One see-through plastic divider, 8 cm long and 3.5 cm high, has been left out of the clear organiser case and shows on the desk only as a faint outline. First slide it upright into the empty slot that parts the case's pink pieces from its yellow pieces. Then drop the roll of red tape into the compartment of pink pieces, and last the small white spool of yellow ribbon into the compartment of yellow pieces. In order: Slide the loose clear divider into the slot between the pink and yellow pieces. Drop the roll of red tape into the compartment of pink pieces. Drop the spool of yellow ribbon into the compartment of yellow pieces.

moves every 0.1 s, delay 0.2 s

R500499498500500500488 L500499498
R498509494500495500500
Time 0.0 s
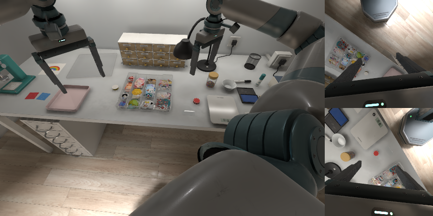C551 R548603394500600500423500436128e617550346 L429586347500600500423500436128e384530275

R495526488500488500488
R493541483500482500500
R492549480500479500488
R491551478500478500500
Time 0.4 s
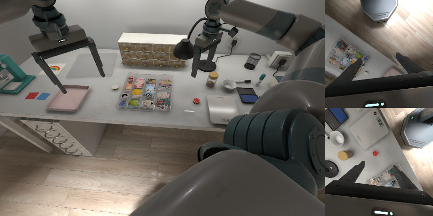C551 R547611392500600500431500428104e618552346 L429586347500600500423500436128e384530275

R490551478500478500488
R490550478500478501500
R491550479500478501487
R491550479500478501500
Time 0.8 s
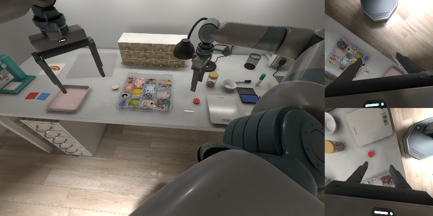C551 R544629385501600500452500412080e619554345 L429586347500600500423500436128e384530275

R491551479501478500489
R491549480501479500500
R492545481500481500500
R494540485500486501500e488505510
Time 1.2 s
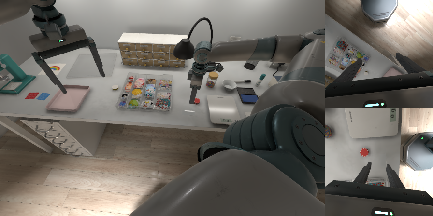C551 R541647378501600500476500403056e616555348 L429586347500600500423500436128e384530275

R496535489500490501500e489506509
R498530494e490507508 Le502501502
R499525497e490507507
R499519498
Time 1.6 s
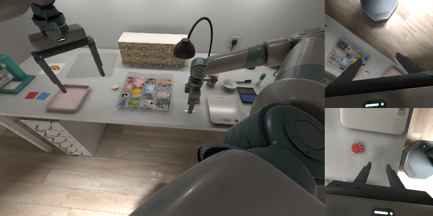C551 R539661374500600500490500400056e613556351 L429585347500600500423500436128e385530275

hold
hold
hold
hold
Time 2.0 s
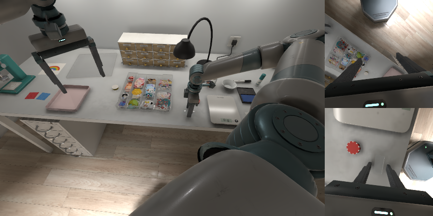C551 R539665374500600500491500400056e611558352 L429586347500600500423500436128e385530275

hold
hold
R500498498
hold
hold
R500498498
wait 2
R500498499500499500496
R500500499
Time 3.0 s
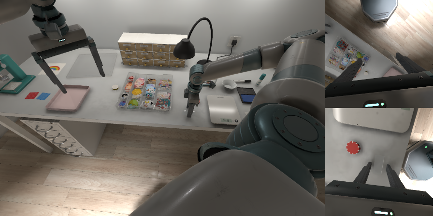C551 R539665374500600500490500400056e611558352 L429586347500600500423500436128e385530275

R500502499
R500504499
R501504499500500500496
R501504499
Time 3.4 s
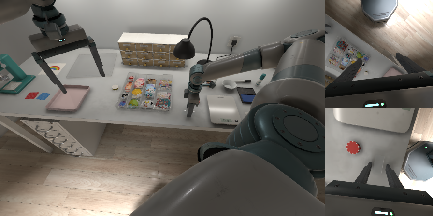C551 R539665374500600500491500400052e611558352 L429586347500600500423500436128e385530275

R500504499
R500505499
R500505499
R500499499
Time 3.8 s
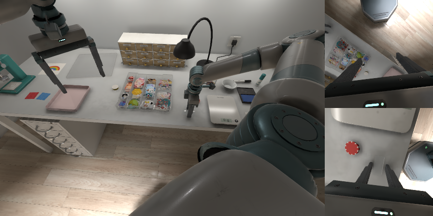C551 R539667374500600500491500400048e610558353 L429586347500600500423500436128e384530275

hold
R500499499500500500497
hold
hold
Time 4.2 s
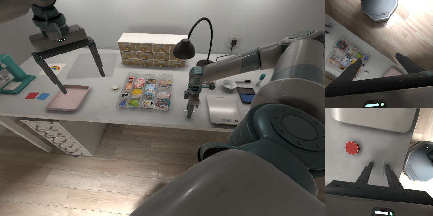C551 R539667374500600500491500400047e611558353 L429586347500600500423500436128e385530276

hold
R500499499500500500497
hold
R500499499500500500497
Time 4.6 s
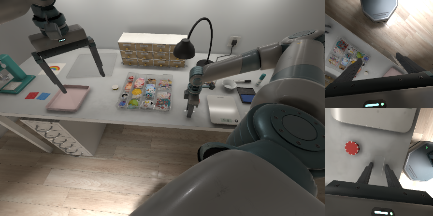C551 R539667374500600500491500400042e611558353 L429586347500600500423500436128e385530275

hold
R500499499500500500497
hold
R500499499500500500497
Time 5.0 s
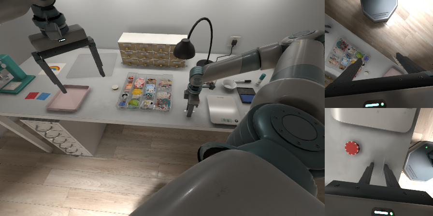C551 R539667374500600500491500400036e611558353 L429586347500600500423500436128e385530275

hold
R499498497500500500497
R497493492
R494488484
R486487471
R477491460
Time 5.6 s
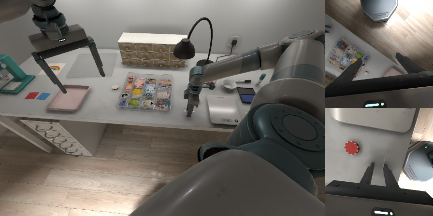C551 R539666373500600500491500400034e611558352 L429586347500600500423500436128e385530275

R468494457
R462497461
R454498473e454501531
R447498483500501500500e442499535
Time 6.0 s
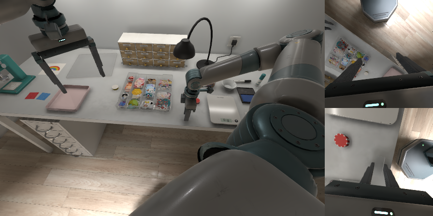C551 R530663361500600500491500400034e605559357 L429586347500600500423500436128e384530276

R440498494e435499535
R437498499
R434499502
R436500502
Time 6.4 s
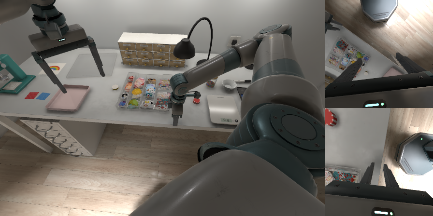C551 R512663356500600500490500400034e585558369 L429586347500600500423500436128e385530275

R445501502
R458504501
R473508500
R485511500
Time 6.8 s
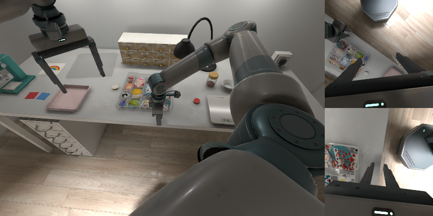C551 R492664357501600500490500400034e565560375 L429586347500600500423500436128e385530275

R493508500
hold
hold
hold
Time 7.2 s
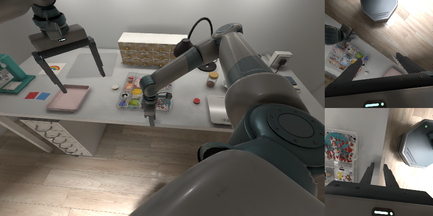C551 R486667357500600500490500400034e560562376 L429586347500600500423500436128e385530275

R500499499500500500510
hold
R500498499501499500500
R500494498507496501500
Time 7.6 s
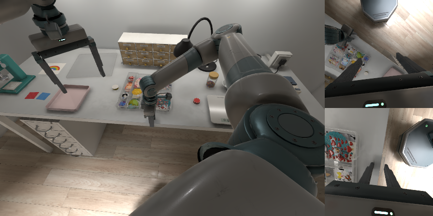C551 R486667357500600500490500400044e560562376 L429586347500600500423500436128e385530275

R500490496513492502500
R500488495518490504500e494496501
R499488495519490504500e493498502
R498491495516491504500
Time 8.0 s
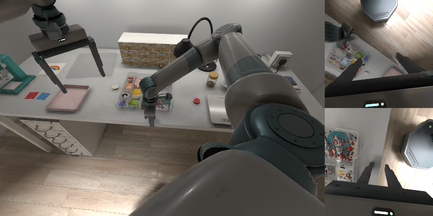C551 R486665357498599512497512401044e560561376 L429586347500600500423500436128e385530275

R498494495513493504500
R498496495512494504500
R499497495512494504500
R499499494514493504500
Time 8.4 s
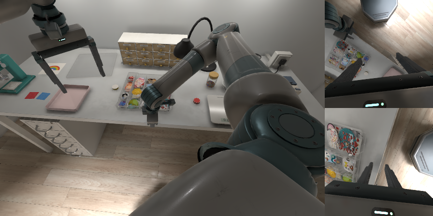C551 R486662356492596527505527404044e558562376 L429585347500600500423500436128e385530276

R498499493517491505497
R498500492519490506500
R497499492521490506500
R498499492521490507500e488537493
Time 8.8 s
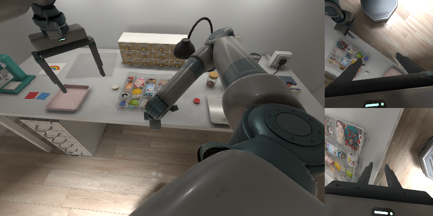C551 R486662354484589542512544411041e554569376 L429585347500600500423500436128e385530276

R497499492521491507500e492543491
R498500493521493507500e497549487
R498501494522494506496e498551485
R499501495522495506500e499551482
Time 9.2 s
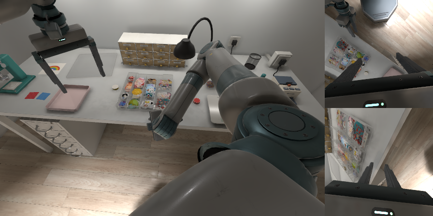C551 R485663352472575560517565426041e551583373 L429586347500600500423500436128e385530276

R500501496522496506500e501549480
R501502496523498506500e501548479
R501502497523499507496e507547476
R501503497523500507500e519551469
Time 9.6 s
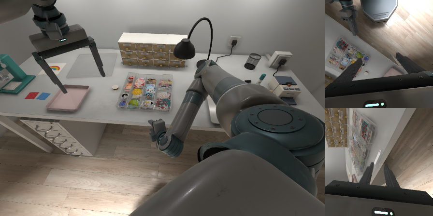C551 R484664351464556575516583446037e551600367 L429586347500600500423500436128e385530276

R503503498523501507500e529551464
R504503499523502507500e530548462
R504503499523502506496e525541464
R503503499522501506500e517533469
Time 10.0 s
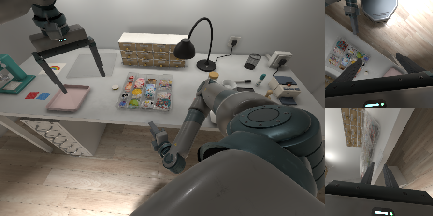C551 R485665350461531587509595470033e558618355 L429586347500600500423500436128e385530276

R501502500520501505497e511526474
R499501503514500504500
R498500506509500503497e506508490
R496499509e507503495
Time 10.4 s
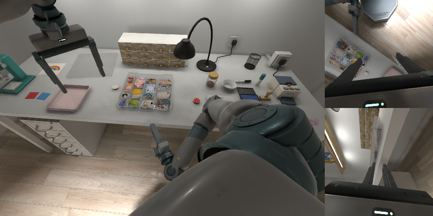C551 R486666351462506592502600495026e562628346 L429586347500600500423500436128e385530276

R496500510502500500497e508501497
R497499507
R498499504500500500500
hold
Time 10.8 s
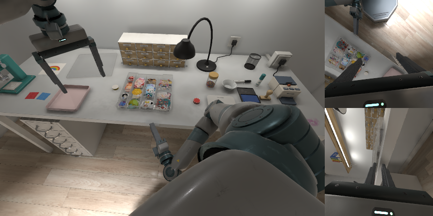C551 R485667354462500592500600500020e565629344 L429586347500600500423500436128e385530276

hold
hold
R500499499500500500480
hold
hold
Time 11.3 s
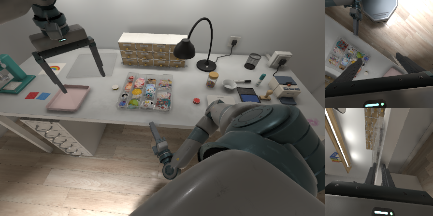C551 R484667355462500592500600500020e565628344 L429586347500600500423500436128e385530276

hold
R500498498
R500492497499500500500e507500498
R500484496498499500500e515499496
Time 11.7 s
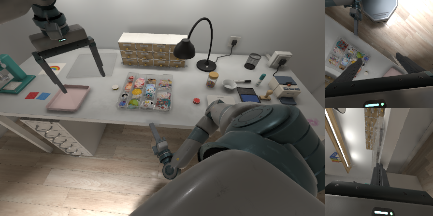C551 R484667355462500592500600500000e565628344 L429586347500600500423500436128e385530276

R500474496492498500500e528493497
R500466498487496500500e537485500
R498462504481494501500e539475507
R495462512479494501500e533466517
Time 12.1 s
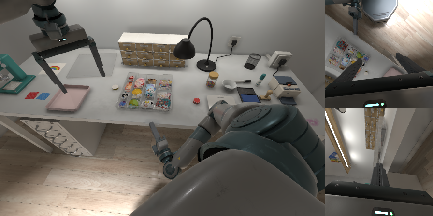C551 R484661354461505592500600494001e573627343 L429586347500600500423500436128e385530276

R491466522478494501500e524456526
R487470531477495500500
R485474537477496500500
R485476539477496500500
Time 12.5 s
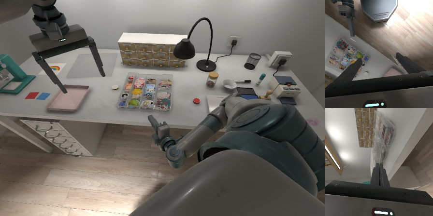C551 R482650359455528585501595469002e582613350 L429586347500600500423500436128e385530276

R485478539477496500500
R486480539476497500500
R486483539476498499500
R485485540476499500500
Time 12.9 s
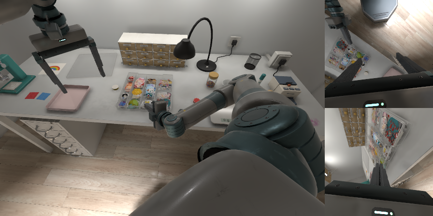C551 R477642373451549572503583445001e587594359 L429586347500600500423500436128e385530276

R484488540476500500500
R484491541476501500500e495467513
R484494543475502500500e488475513
R484497544475503500500e482481513
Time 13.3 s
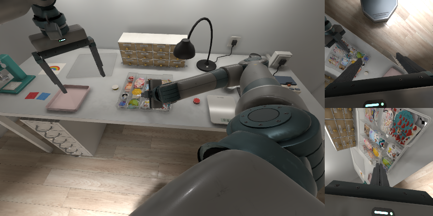C551 R472638388451568555503565424000e588581363 L429586347500600500423500436128e385530276

R482499544475504501500
R482502544476505501500
R482503543476506501500
R482504543476506500500
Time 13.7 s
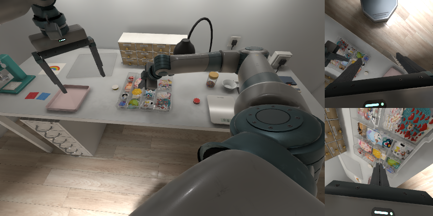C551 R467638404452581535500540408000e581576368 L429586347500600500423500436128e385530275

R483504543477506500500
R483505540479505500500
R488508529484504501500
R492510517490503501500
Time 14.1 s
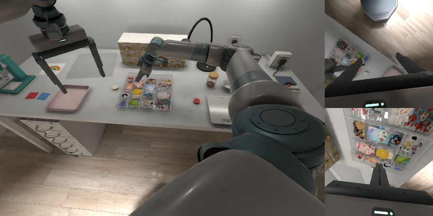C551 R461640419454588514494512401000e566577372 L429586347500600500423500436128e385530275

R497509507
hold
hold
hold
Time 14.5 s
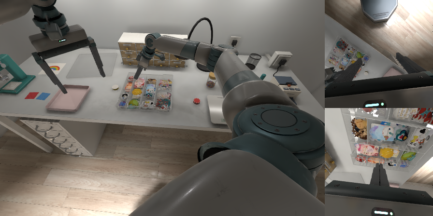C551 R458643426453588504491500400000e559579373 L429586347500600500423500436128e385530275

hold
R501508500500500499500
R502515501
R501519501
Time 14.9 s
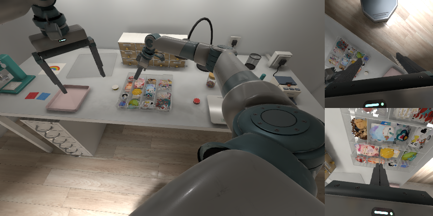C551 R458644426453588505491500400000e559579373 L429586347500600500423500436128e385530275

R501516500
hold
R500503498
hold
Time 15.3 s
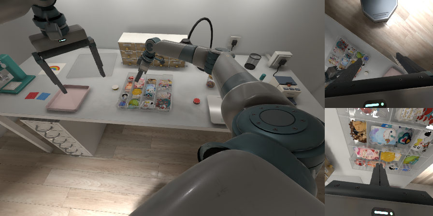C551 R458650426454589504491500400000e558582372 L429586347500600500423500436128e385530275

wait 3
R500499499
R499500499500500501500
R499502499
R500504499
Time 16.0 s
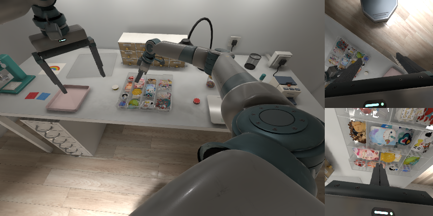C551 R458650427454589504491500400000e558582372 L429586347500600500423500436128e385530275

R500505498
R500506498
R500506498
R500505499
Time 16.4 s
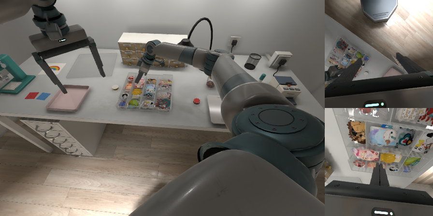C551 R458652427453588504491500400000e558583372 L429586347500600500423500436128e385530275

R500505499
R500505499
R500505498
R500505499
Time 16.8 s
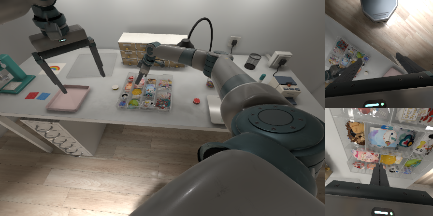C551 R458655427453588504491500400000e557584372 L429586347500600500423500436128e385530275

R500505499
R500505499e495500501
R500506498e496501500
R500505499
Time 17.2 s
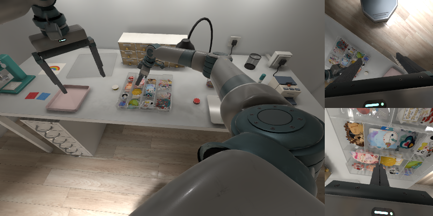C551 R458657427453588504491500400000e557585372 L429586347500600500423500436128e385530275

R500505499
R500505499
hold
hold
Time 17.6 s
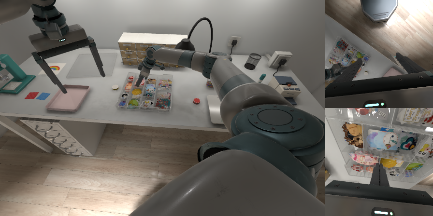C551 R458659427453588504491500400000e556585372 L429586347500600500423500436128e385530275

hold
hold
hold
hold
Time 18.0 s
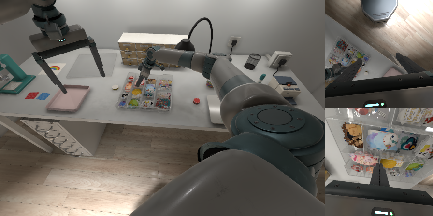C551 R458659427453588504491500400000e556586372 L429586347500600500423500436128e385530275

hold
hold
hold
hold
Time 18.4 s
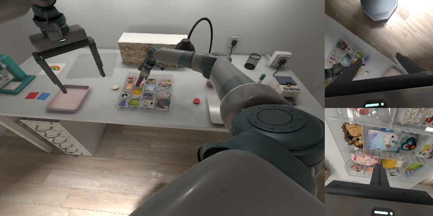C551 R458659427453588504491500400000e556586372 L429586347500600500423500436128e385530276

hold
hold
hold
hold
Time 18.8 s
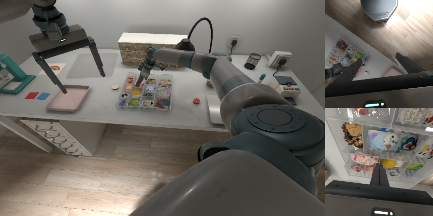C551 R458659427453588504491500400000e556586372 L429586347500600500423500436128e385530276

hold
hold
hold
hold
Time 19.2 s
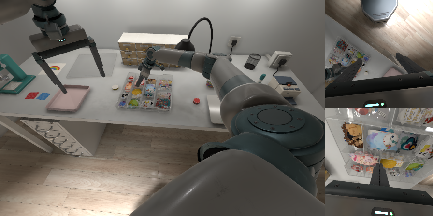C551 R458659427452588504491500400000e556586372 L429586347500600500423500436128e385530276

hold
hold
hold
hold
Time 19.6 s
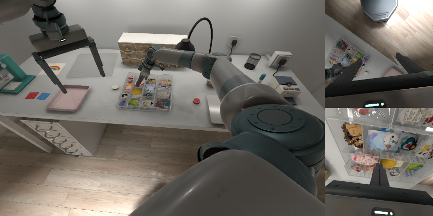C551 R458659427452588504491500400000e556586372 L429586347500600500423500436128e385530276

hold
hold
hold
hold
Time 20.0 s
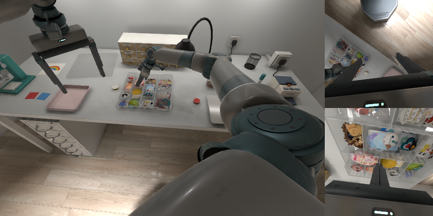C551 R458659427452588504491500400000e556586372 L429586347500600500423500436128e385530276

hold
hold
hold
hold
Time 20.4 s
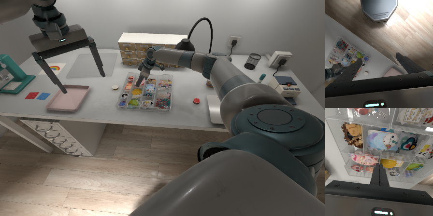C551 R458659427452588504491500400000e556586372 L429586347500600500423500436128e385530275

hold
hold
hold
hold
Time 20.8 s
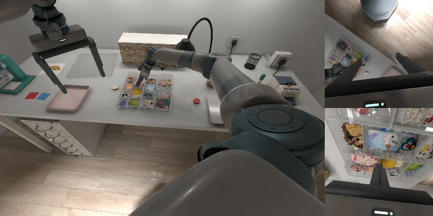C551 R458659427452588504491500400000e556586372 L429586347500600500423500436128e385530275

hold
hold
hold
hold
hold
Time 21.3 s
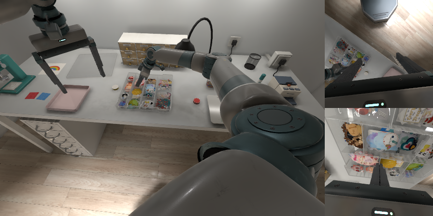C551 R458659427452588504491500400000e556586372 L429586347500600500423500436128e385530275

hold
hold
hold
hold
hold
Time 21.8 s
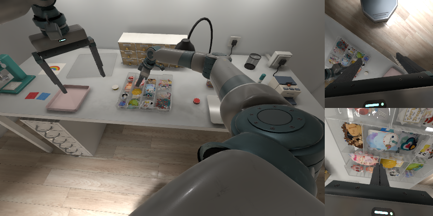C551 R458659427452588504491500400000e556586372 L429586347500600500423500436128e385530275

hold
hold
hold
hold
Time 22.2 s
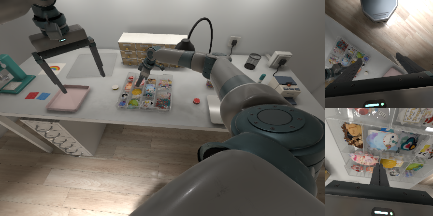C551 R458659427452588504491500400000e556586372 L429586347500600500423500436128e385530275

hold
hold
hold
hold
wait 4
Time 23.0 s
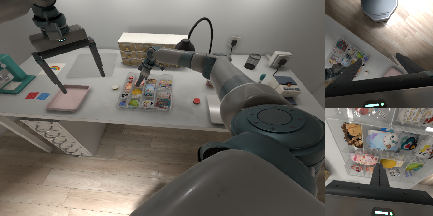C551 R458659427452588504491500400000e556586372 L429586347500600500423500436128e385530275

hold
hold
hold
hold
hold
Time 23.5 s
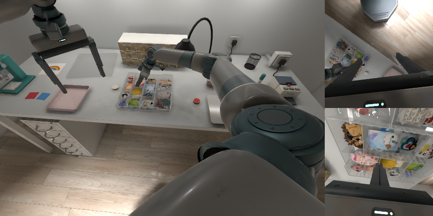C551 R458659427452588504491500400000e556586372 L429586347500600500423500436128e385530275

hold
hold
hold
hold
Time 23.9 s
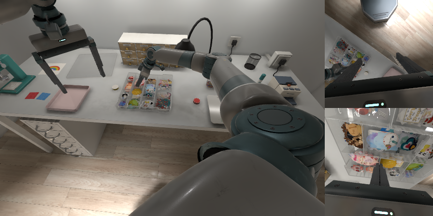C551 R458659427452588504491500400000e556586372 L429586347500600500423500436128e385530275

hold
hold
hold
hold
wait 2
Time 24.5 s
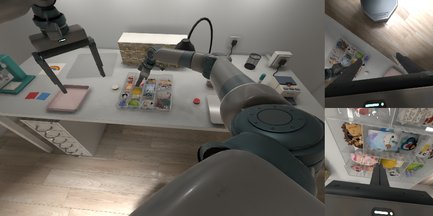C551 R458659427452588504491500400000e556586372 L429586347500600500423500436128e385530275

hold
hold
hold
hold
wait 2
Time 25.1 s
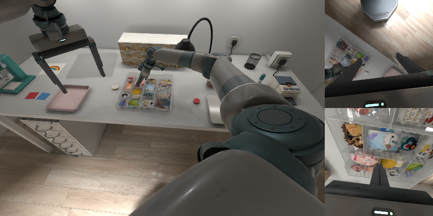C551 R458659427452588504491500400000e556586372 L429586347500600500423500436128e385530275

hold
hold
hold
hold
hold
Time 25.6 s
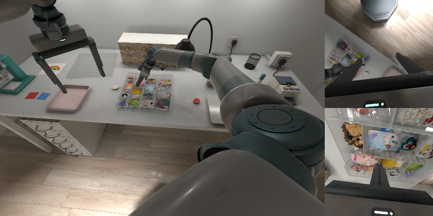C551 R458659427452588504491500400000e556586372 L429586347500600500423500436128e385530275

hold
hold
hold
hold
hold
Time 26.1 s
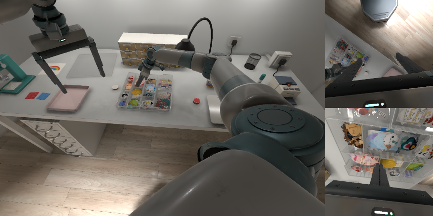C551 R458659427452588504491500400000e556586372 L429586347500600500423500436128e385530275

hold
hold
hold
hold
hold
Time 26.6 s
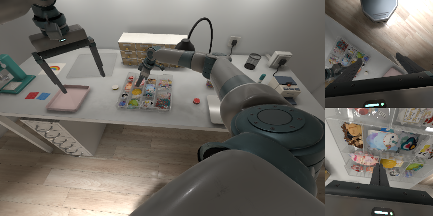C551 R458659427452588504491500400000e556586372 L429586347500600500423500436128e385530275

hold
hold
hold
hold
hold
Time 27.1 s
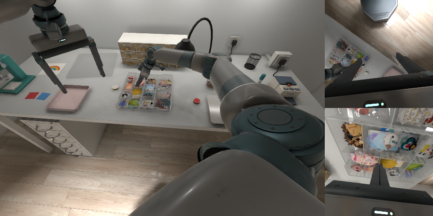C551 R458659427452588504491500400000e556586372 L429586347500600500423500436128e385530275

hold
hold
hold
hold
hold
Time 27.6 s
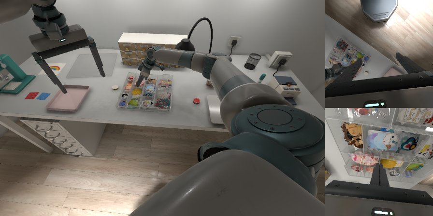C551 R458659427452588504491500400000e556586372 L429586347500600500423500436128e385530275

hold
hold
hold
hold
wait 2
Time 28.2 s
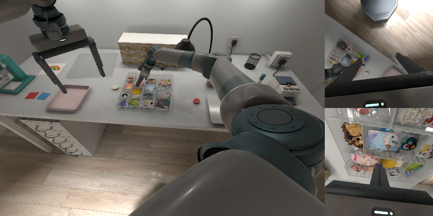C551 R458659427452588504491500400000e556586372 L429586347500600500423500436128e385530275

hold
hold
hold
hold
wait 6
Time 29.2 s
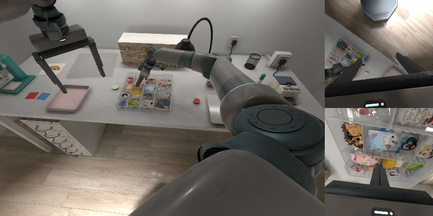C551 R458659427452588504491500400000e556586372 L429586347500600500423500436128e385530275

hold
hold
hold
hold
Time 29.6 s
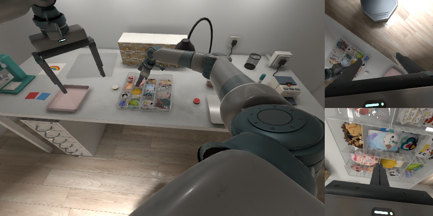C551 R458659427452588504491500400000e556586372 L429586347500600500423500436128e385530275

hold
hold
hold
hold
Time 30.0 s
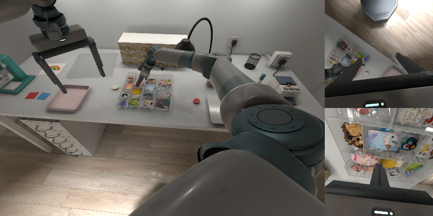C551 R458659427452588504491500400000e556586372 L429586347500600500423500436128e385530275

hold
hold
hold
hold
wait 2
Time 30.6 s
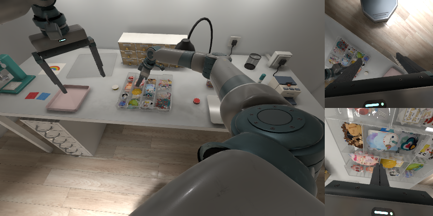C551 R458659427452588504491500400000e556586372 L429586347500600500423500436128e385530275

hold
hold
hold
hold
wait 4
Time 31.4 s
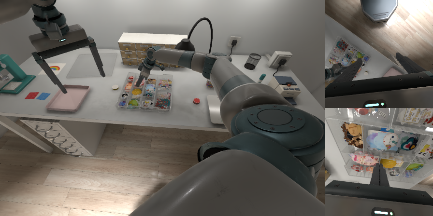C551 R458659427452588504491500400000e556586372 L429586347500600500423500436128e385530275

hold
hold
hold
hold
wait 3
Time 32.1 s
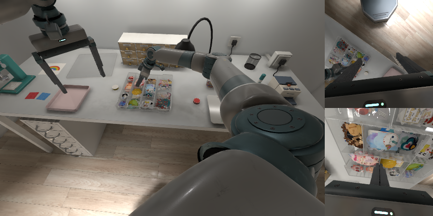C551 R458659427452588504491500400000e556586372 L429586347500600500423500436128e385530275

hold
hold
hold
hold
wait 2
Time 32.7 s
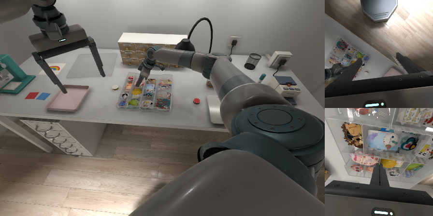C551 R458659427452588504491500400000e556586372 L429586347500600500423500436128e385530275

hold
hold
hold
hold
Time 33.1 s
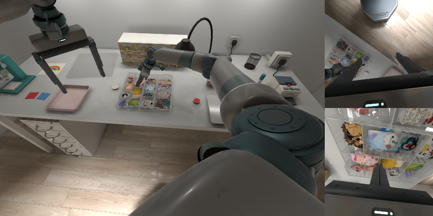C551 R458659427452588504491500400000e556586372 L429586347500600500423500436128e385530275

hold
hold
hold
hold
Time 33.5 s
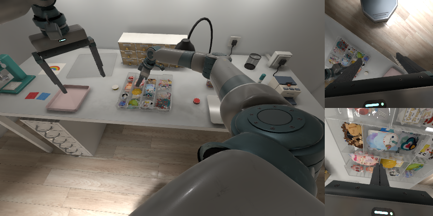C551 R458659427452588504491500400000e556586372 L429586347500600500423500436128e385530275

hold
hold
hold
hold
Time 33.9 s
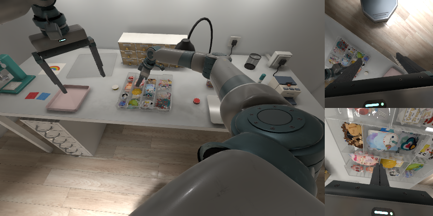C551 R458659427452588504491500400000e556586372 L429586347500600500423500436128e385530275

R500501498500500499514
hold
hold
hold
R500497498
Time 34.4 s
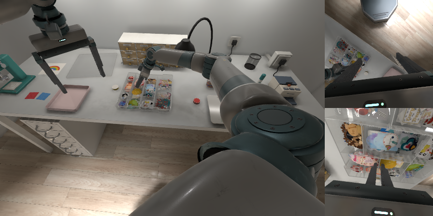C551 R458660427453588504491500400014e556586371 L429586347500600500423500436128e385530275

R500488499
R501475498501500500505
R505469493501501500500
R511470484500502499509
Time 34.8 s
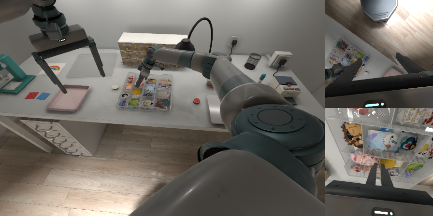C551 R458657426453588504491500400020e557584372 L429586347500600500423500436128e385530275

R522479470499503498500
R531488457499504498509
R539495448499504497500e551490489
R542498444499505497509e551488487
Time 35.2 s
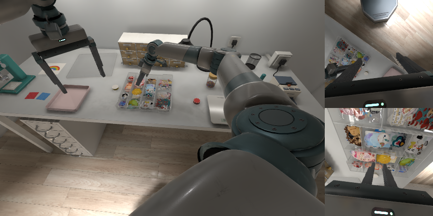C551 R464649418455589506487500401038e568580371 L429586347500600500423500436128e385530275

R543498446499505497500e550487485
R545499449499505497506e546487484
R549500455498505497500
R553500461498505497504
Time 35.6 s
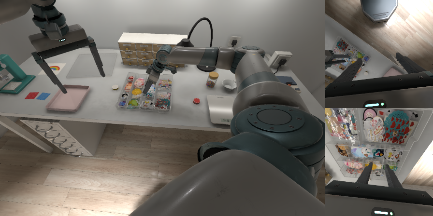C551 R478648401458591509481501402052e586575366 L429586347500600500423500436128e385530275

R558501469498505497500
R561501475499505497504
R565502482499505496500
R567502486499505496505
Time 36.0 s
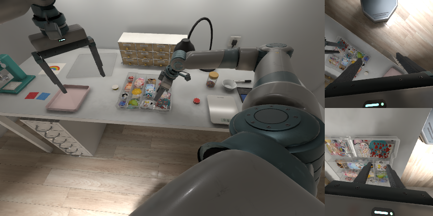C551 R497649389462592510475500403060e603569357 L429586347500600500423500436128e385530275

R567503491498505497500
R565504495498505497500
R562506501499505497500
R559508506499505497500
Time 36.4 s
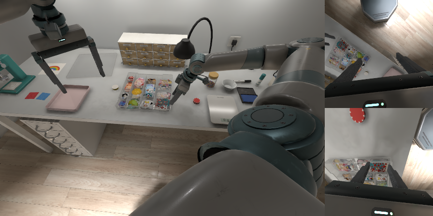C551 R523651386466594511468500405065e617559347 L429586347500600500423500436128e384530275

R556511513500505497500
R554513518500504497500
R552514521500504497500
R549514523500504498500
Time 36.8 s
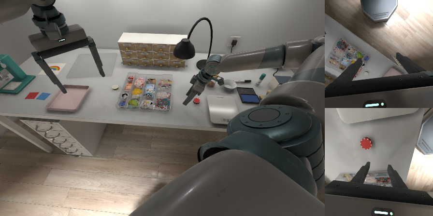C551 R540654390470595512464500407065e624552340 L429586347500600500423500436128e384530276

R536510517
R520505509
R507501503500501499500
hold
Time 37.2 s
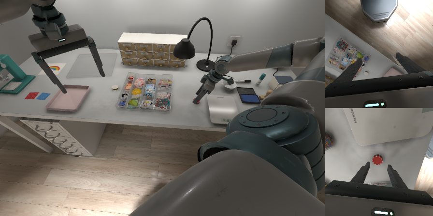C551 R553658396471595513461500408065e626550337 L429586347500600500423500436128e384530275

hold
hold
R500506499500499500496
R500513499
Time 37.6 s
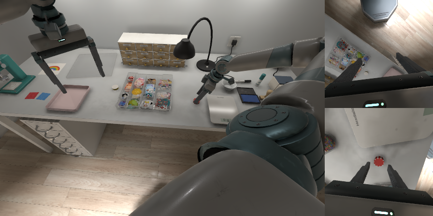C551 R554658396472595513460500408065e626550337 L429586347500600500423500436128e384530275

R500517499500500500496
R500515499500500500500
R500511499500500500497
R500506499
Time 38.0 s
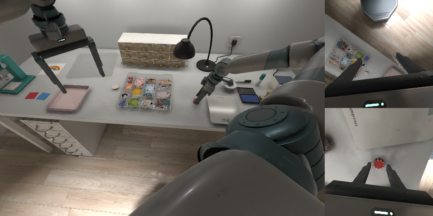C551 R554664396472595512461500408057e624552339 L429586347500600500423500436128e384530275

hold
R500500499
hold
R500499499500500500496
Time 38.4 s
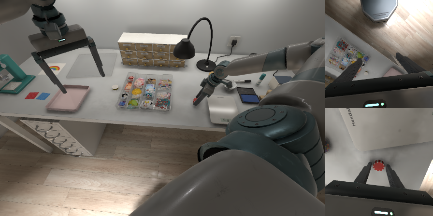C551 R554665397472595512461500408054e624553340 L429586347500600500423500436128e384530275

hold
R500499499500500500496
hold
R500499499500500500496
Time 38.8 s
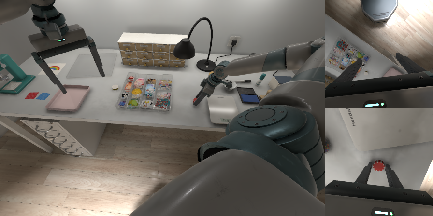C551 R554666397472595512461500408046e624553340 L429586347500600500423500436128e384530275

hold
R500498499501500500496
hold
hold
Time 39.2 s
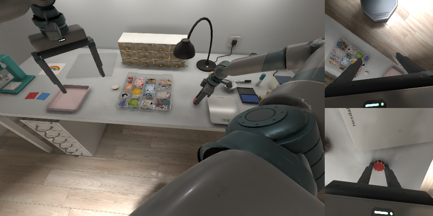C551 R554666397472595512461500408041e624553340 L429586347500600500423500436128e384530275

R500499498500500500496
hold
hold
R499490497500500500506
R498476494
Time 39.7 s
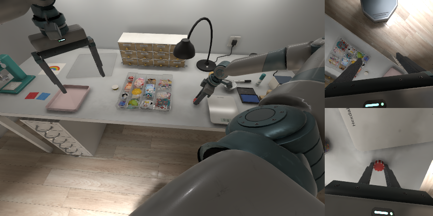C551 R554666397472595512461500408040e624553340 L429586347500600500423500436128e384530275

R493466490
R483465486
R469470483
R455478481
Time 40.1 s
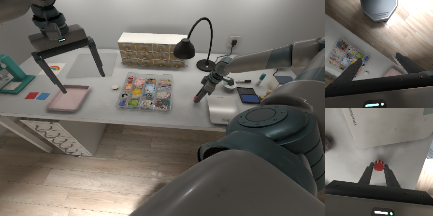C551 R551657394472595513461500408039e626549337 L429586347500600500423500436128e384530275

R444484481
R438487483
R435489488
R434491493
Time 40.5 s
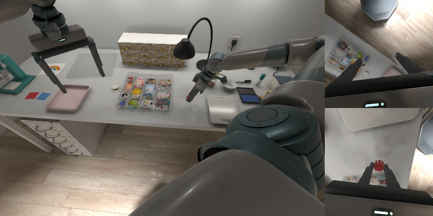C551 R534651388472595512461500408039e622554342 L429586347500600500423500436128e384530276

R434493499e457532536
R433495505
R434496510
R436497514
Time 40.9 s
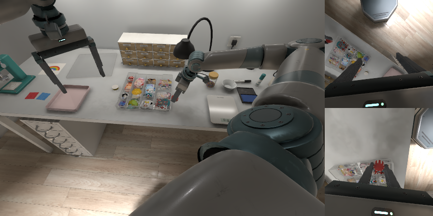C551 R512649388472595512461500408039e609565353 L429586347500600500423500436128e384530275

R439497519
R444498525
R449498532
R454499539e448512520
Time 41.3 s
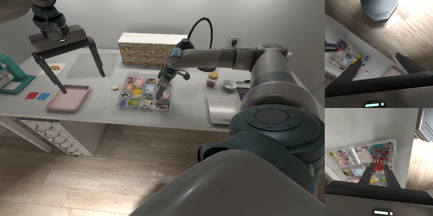C551 R491648394472595511461500408039e591574364 L429586347500600500423500436128e385530275

R458499546
R463499552
R466499556
R468500558
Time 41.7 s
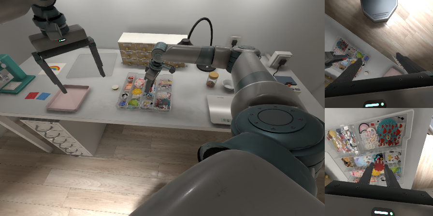C551 R476648410472595511461499408039e574578370 L429586347500600500423500436128e385530275

R468500558
R470500557
R474505548
R482513535
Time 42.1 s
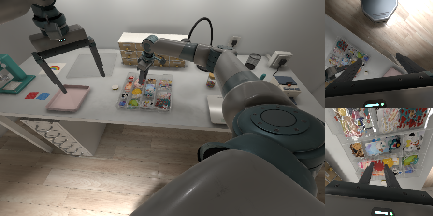C551 R465649430472595511461499408039e554579374 L429586347500600500423500436128e385530275

R490521520
R496525510e480509497
R500524503
R501519500
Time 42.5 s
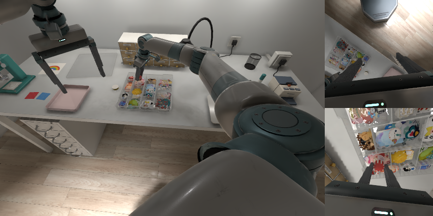C551 R460655439472595512461500408039e542582374 L430586347500600500423500436128e385530275

R501513498
hold
hold
R500499499
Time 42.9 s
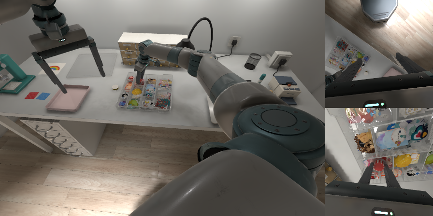C551 R460661440472595512461500408039e541584373 L430586347500600500423500436128e385530275

hold
hold
R500498498500500500511
hold
hold
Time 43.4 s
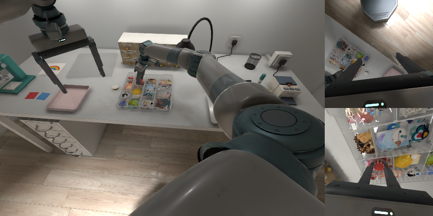C551 R460661440472595512461500408040e540584373 L429586347500600500423500436128e385530275

hold
R500496499
R500486499
R499474499
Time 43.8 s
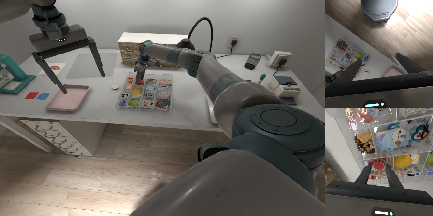C551 R460661440472595512461500408050e541584373 L430586347500600500423500436128e385530275

R496467497
R490468495501500501505
R474477491502500503500
R458486487502500505509
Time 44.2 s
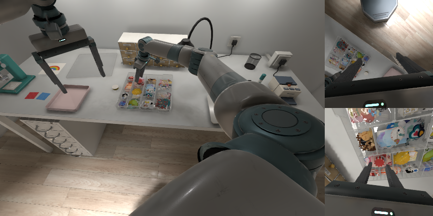C551 R459653439472595512461500408050e542580374 L430586347500600500423500436128e385530275

R444494483503500507500
R438497482503500508505e466505496
R437498481503500508500
R439499482503500507500
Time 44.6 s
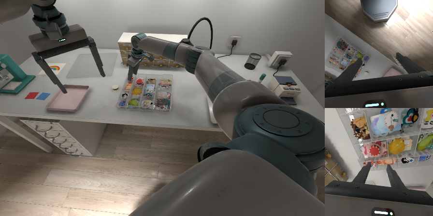C551 R442649435465592515461500408064e534581373 L429586347500600500423500436128e385530275

R448504484503500506500
R459511487503500505500
R473520491
R482525494
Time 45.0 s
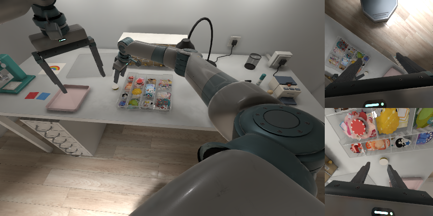C551 R425650431459589518461500408064e523583371 L430586347500600500423500436128e385530275

R491519497
hold
R499502498
hold
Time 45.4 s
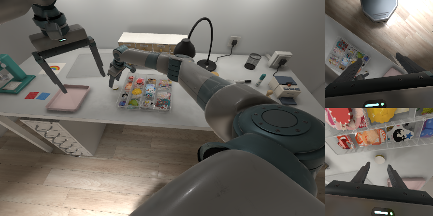C551 R419657429457588519461500408064e519587369 L430586347500600500423500436128e385530275

hold
hold
R500506499500500500497
R500514499
R500518499499500500497
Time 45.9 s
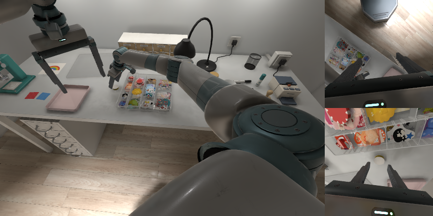C551 R419658429457588519461500408064e518588369 L430586347500600500423500436128e385530275

R499515499500500500497
R500510499500501500497
R500506498
R500503498500500500500
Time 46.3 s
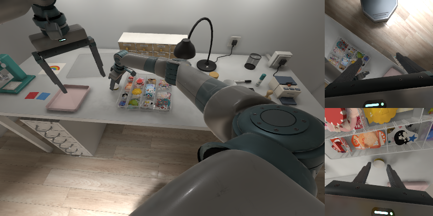C551 R418664429457588518461500408057e516590367 L430586347500600500423500436128e385530275

R500500498
hold
R500498499500500500497
hold
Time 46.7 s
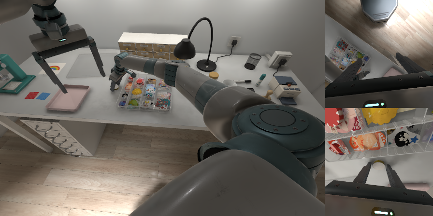C551 R418665429457588518460500408057e516591367 L430586347500600500423500436128e385530275

R500498499500500500497
hold
R501498498501500500497
hold
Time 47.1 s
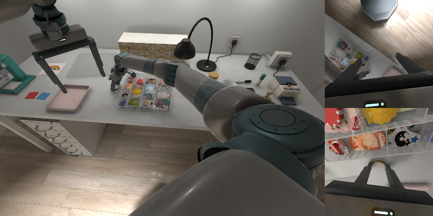C551 R418665429457589518461499408051e515591367 L430586347500600500423500436128e385530275

R501499498500500500497
R500498498500500500500
R500498498500500500497
hold
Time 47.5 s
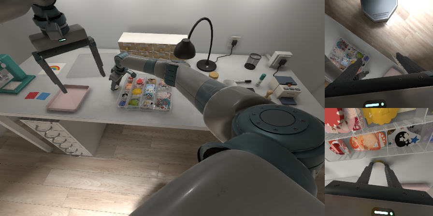C551 R419665429457588518460500408045e516591367 L430586347500600500423500436128e385530275

R500498498500500500497
hold
R500496498
R501484499500500500497
R503470499
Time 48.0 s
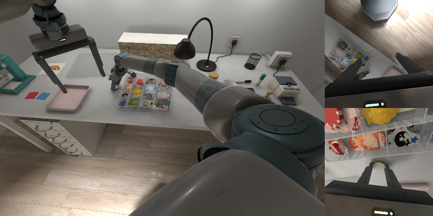C551 R418665429457588518461499408043e516591367 L430586347500600500423500436128e385530275

R504459498e510480509
R508457496500499500500
R520466492500497500500
R533478486500495500500
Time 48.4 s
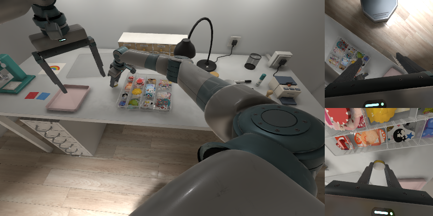C551 R420654429457588518461500408043e520585370 L430586347500600500423500436128e385530275

R546489481500493500500
R554494478500491500500
R558497476500490500500
R559499475499490500500e562498499
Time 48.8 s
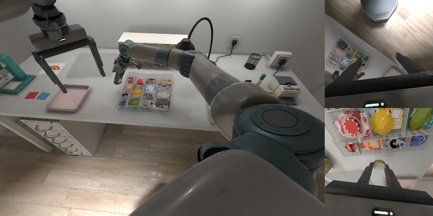C551 R433648424456588516467500406043e538584373 L430586347500600500423500436128e385530275

R555501477499491500500
R548504480499492500500
R534512485
R520520490499496500500
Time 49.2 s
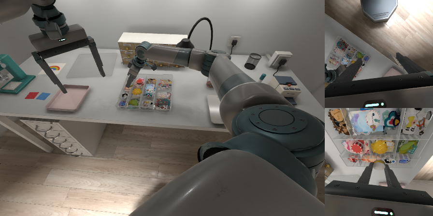C551 R452649417454588511477500403043e559583372 L429586347500600500423500436128e385530275

R509524495
R504525497
R501520498
R500515498
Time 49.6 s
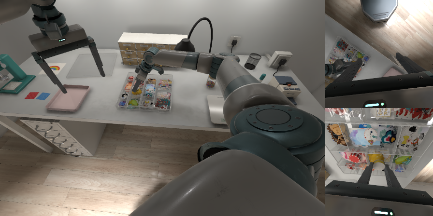C551 R457658414454588508481499402043e564586370 L429586347500600500423500436128e385530275

R500508499
hold
hold
hold
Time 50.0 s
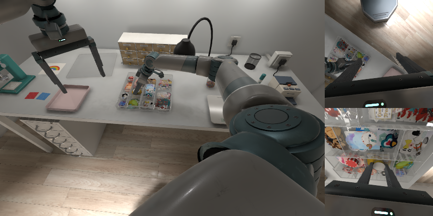C551 R457661414454588508481499402043e563588370 L429586347500600500423500436128e385530275

hold
R500499498501500500508
hold
hold
R500498499
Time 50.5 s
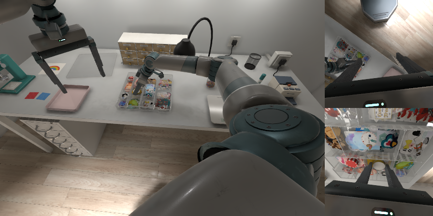C551 R457661414454588509481500402051e563588370 L429586347500600500423500436128e385530275

R500490499
R500476499
R500463497
R502457495e505481505
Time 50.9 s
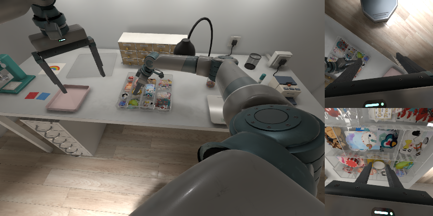C551 R457657414454588509481500402051e564587370 L429586347500600500423500436128e385530275

R505457486500500500513
R511461474
R514463462499500500526
R518464454
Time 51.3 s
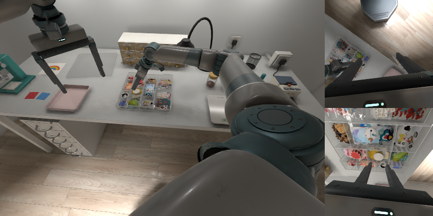C551 R458644411454588509481500402051e568580371 L429586347500600500423500436128e385530275

R519465450500500500539
R520466448
R516472456
R510482473
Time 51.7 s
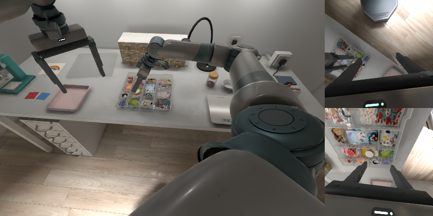C551 R464632395454588510480501402090e579575369 L429585347500600500423500436128e385530275

hold
R501498496
hold
hold
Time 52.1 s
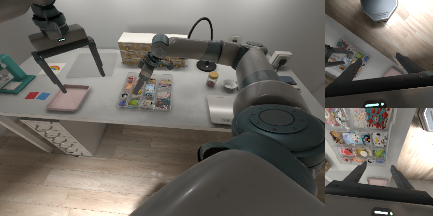C551 R467628388454588510480500402090e582573368 L429586347500600500423500436128e385530275

hold
hold
hold
hold
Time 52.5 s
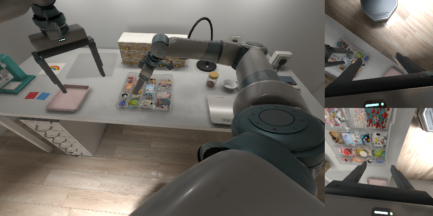C551 R467628388454588509480500402090e582573368 L429586347500600500423500436128e385530275

hold
hold
hold
hold
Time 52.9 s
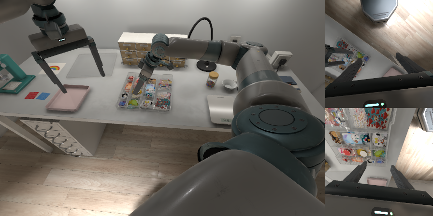C551 R467628388454588509480500402090e582573368 L429586347500600500423500436128e385530275

done
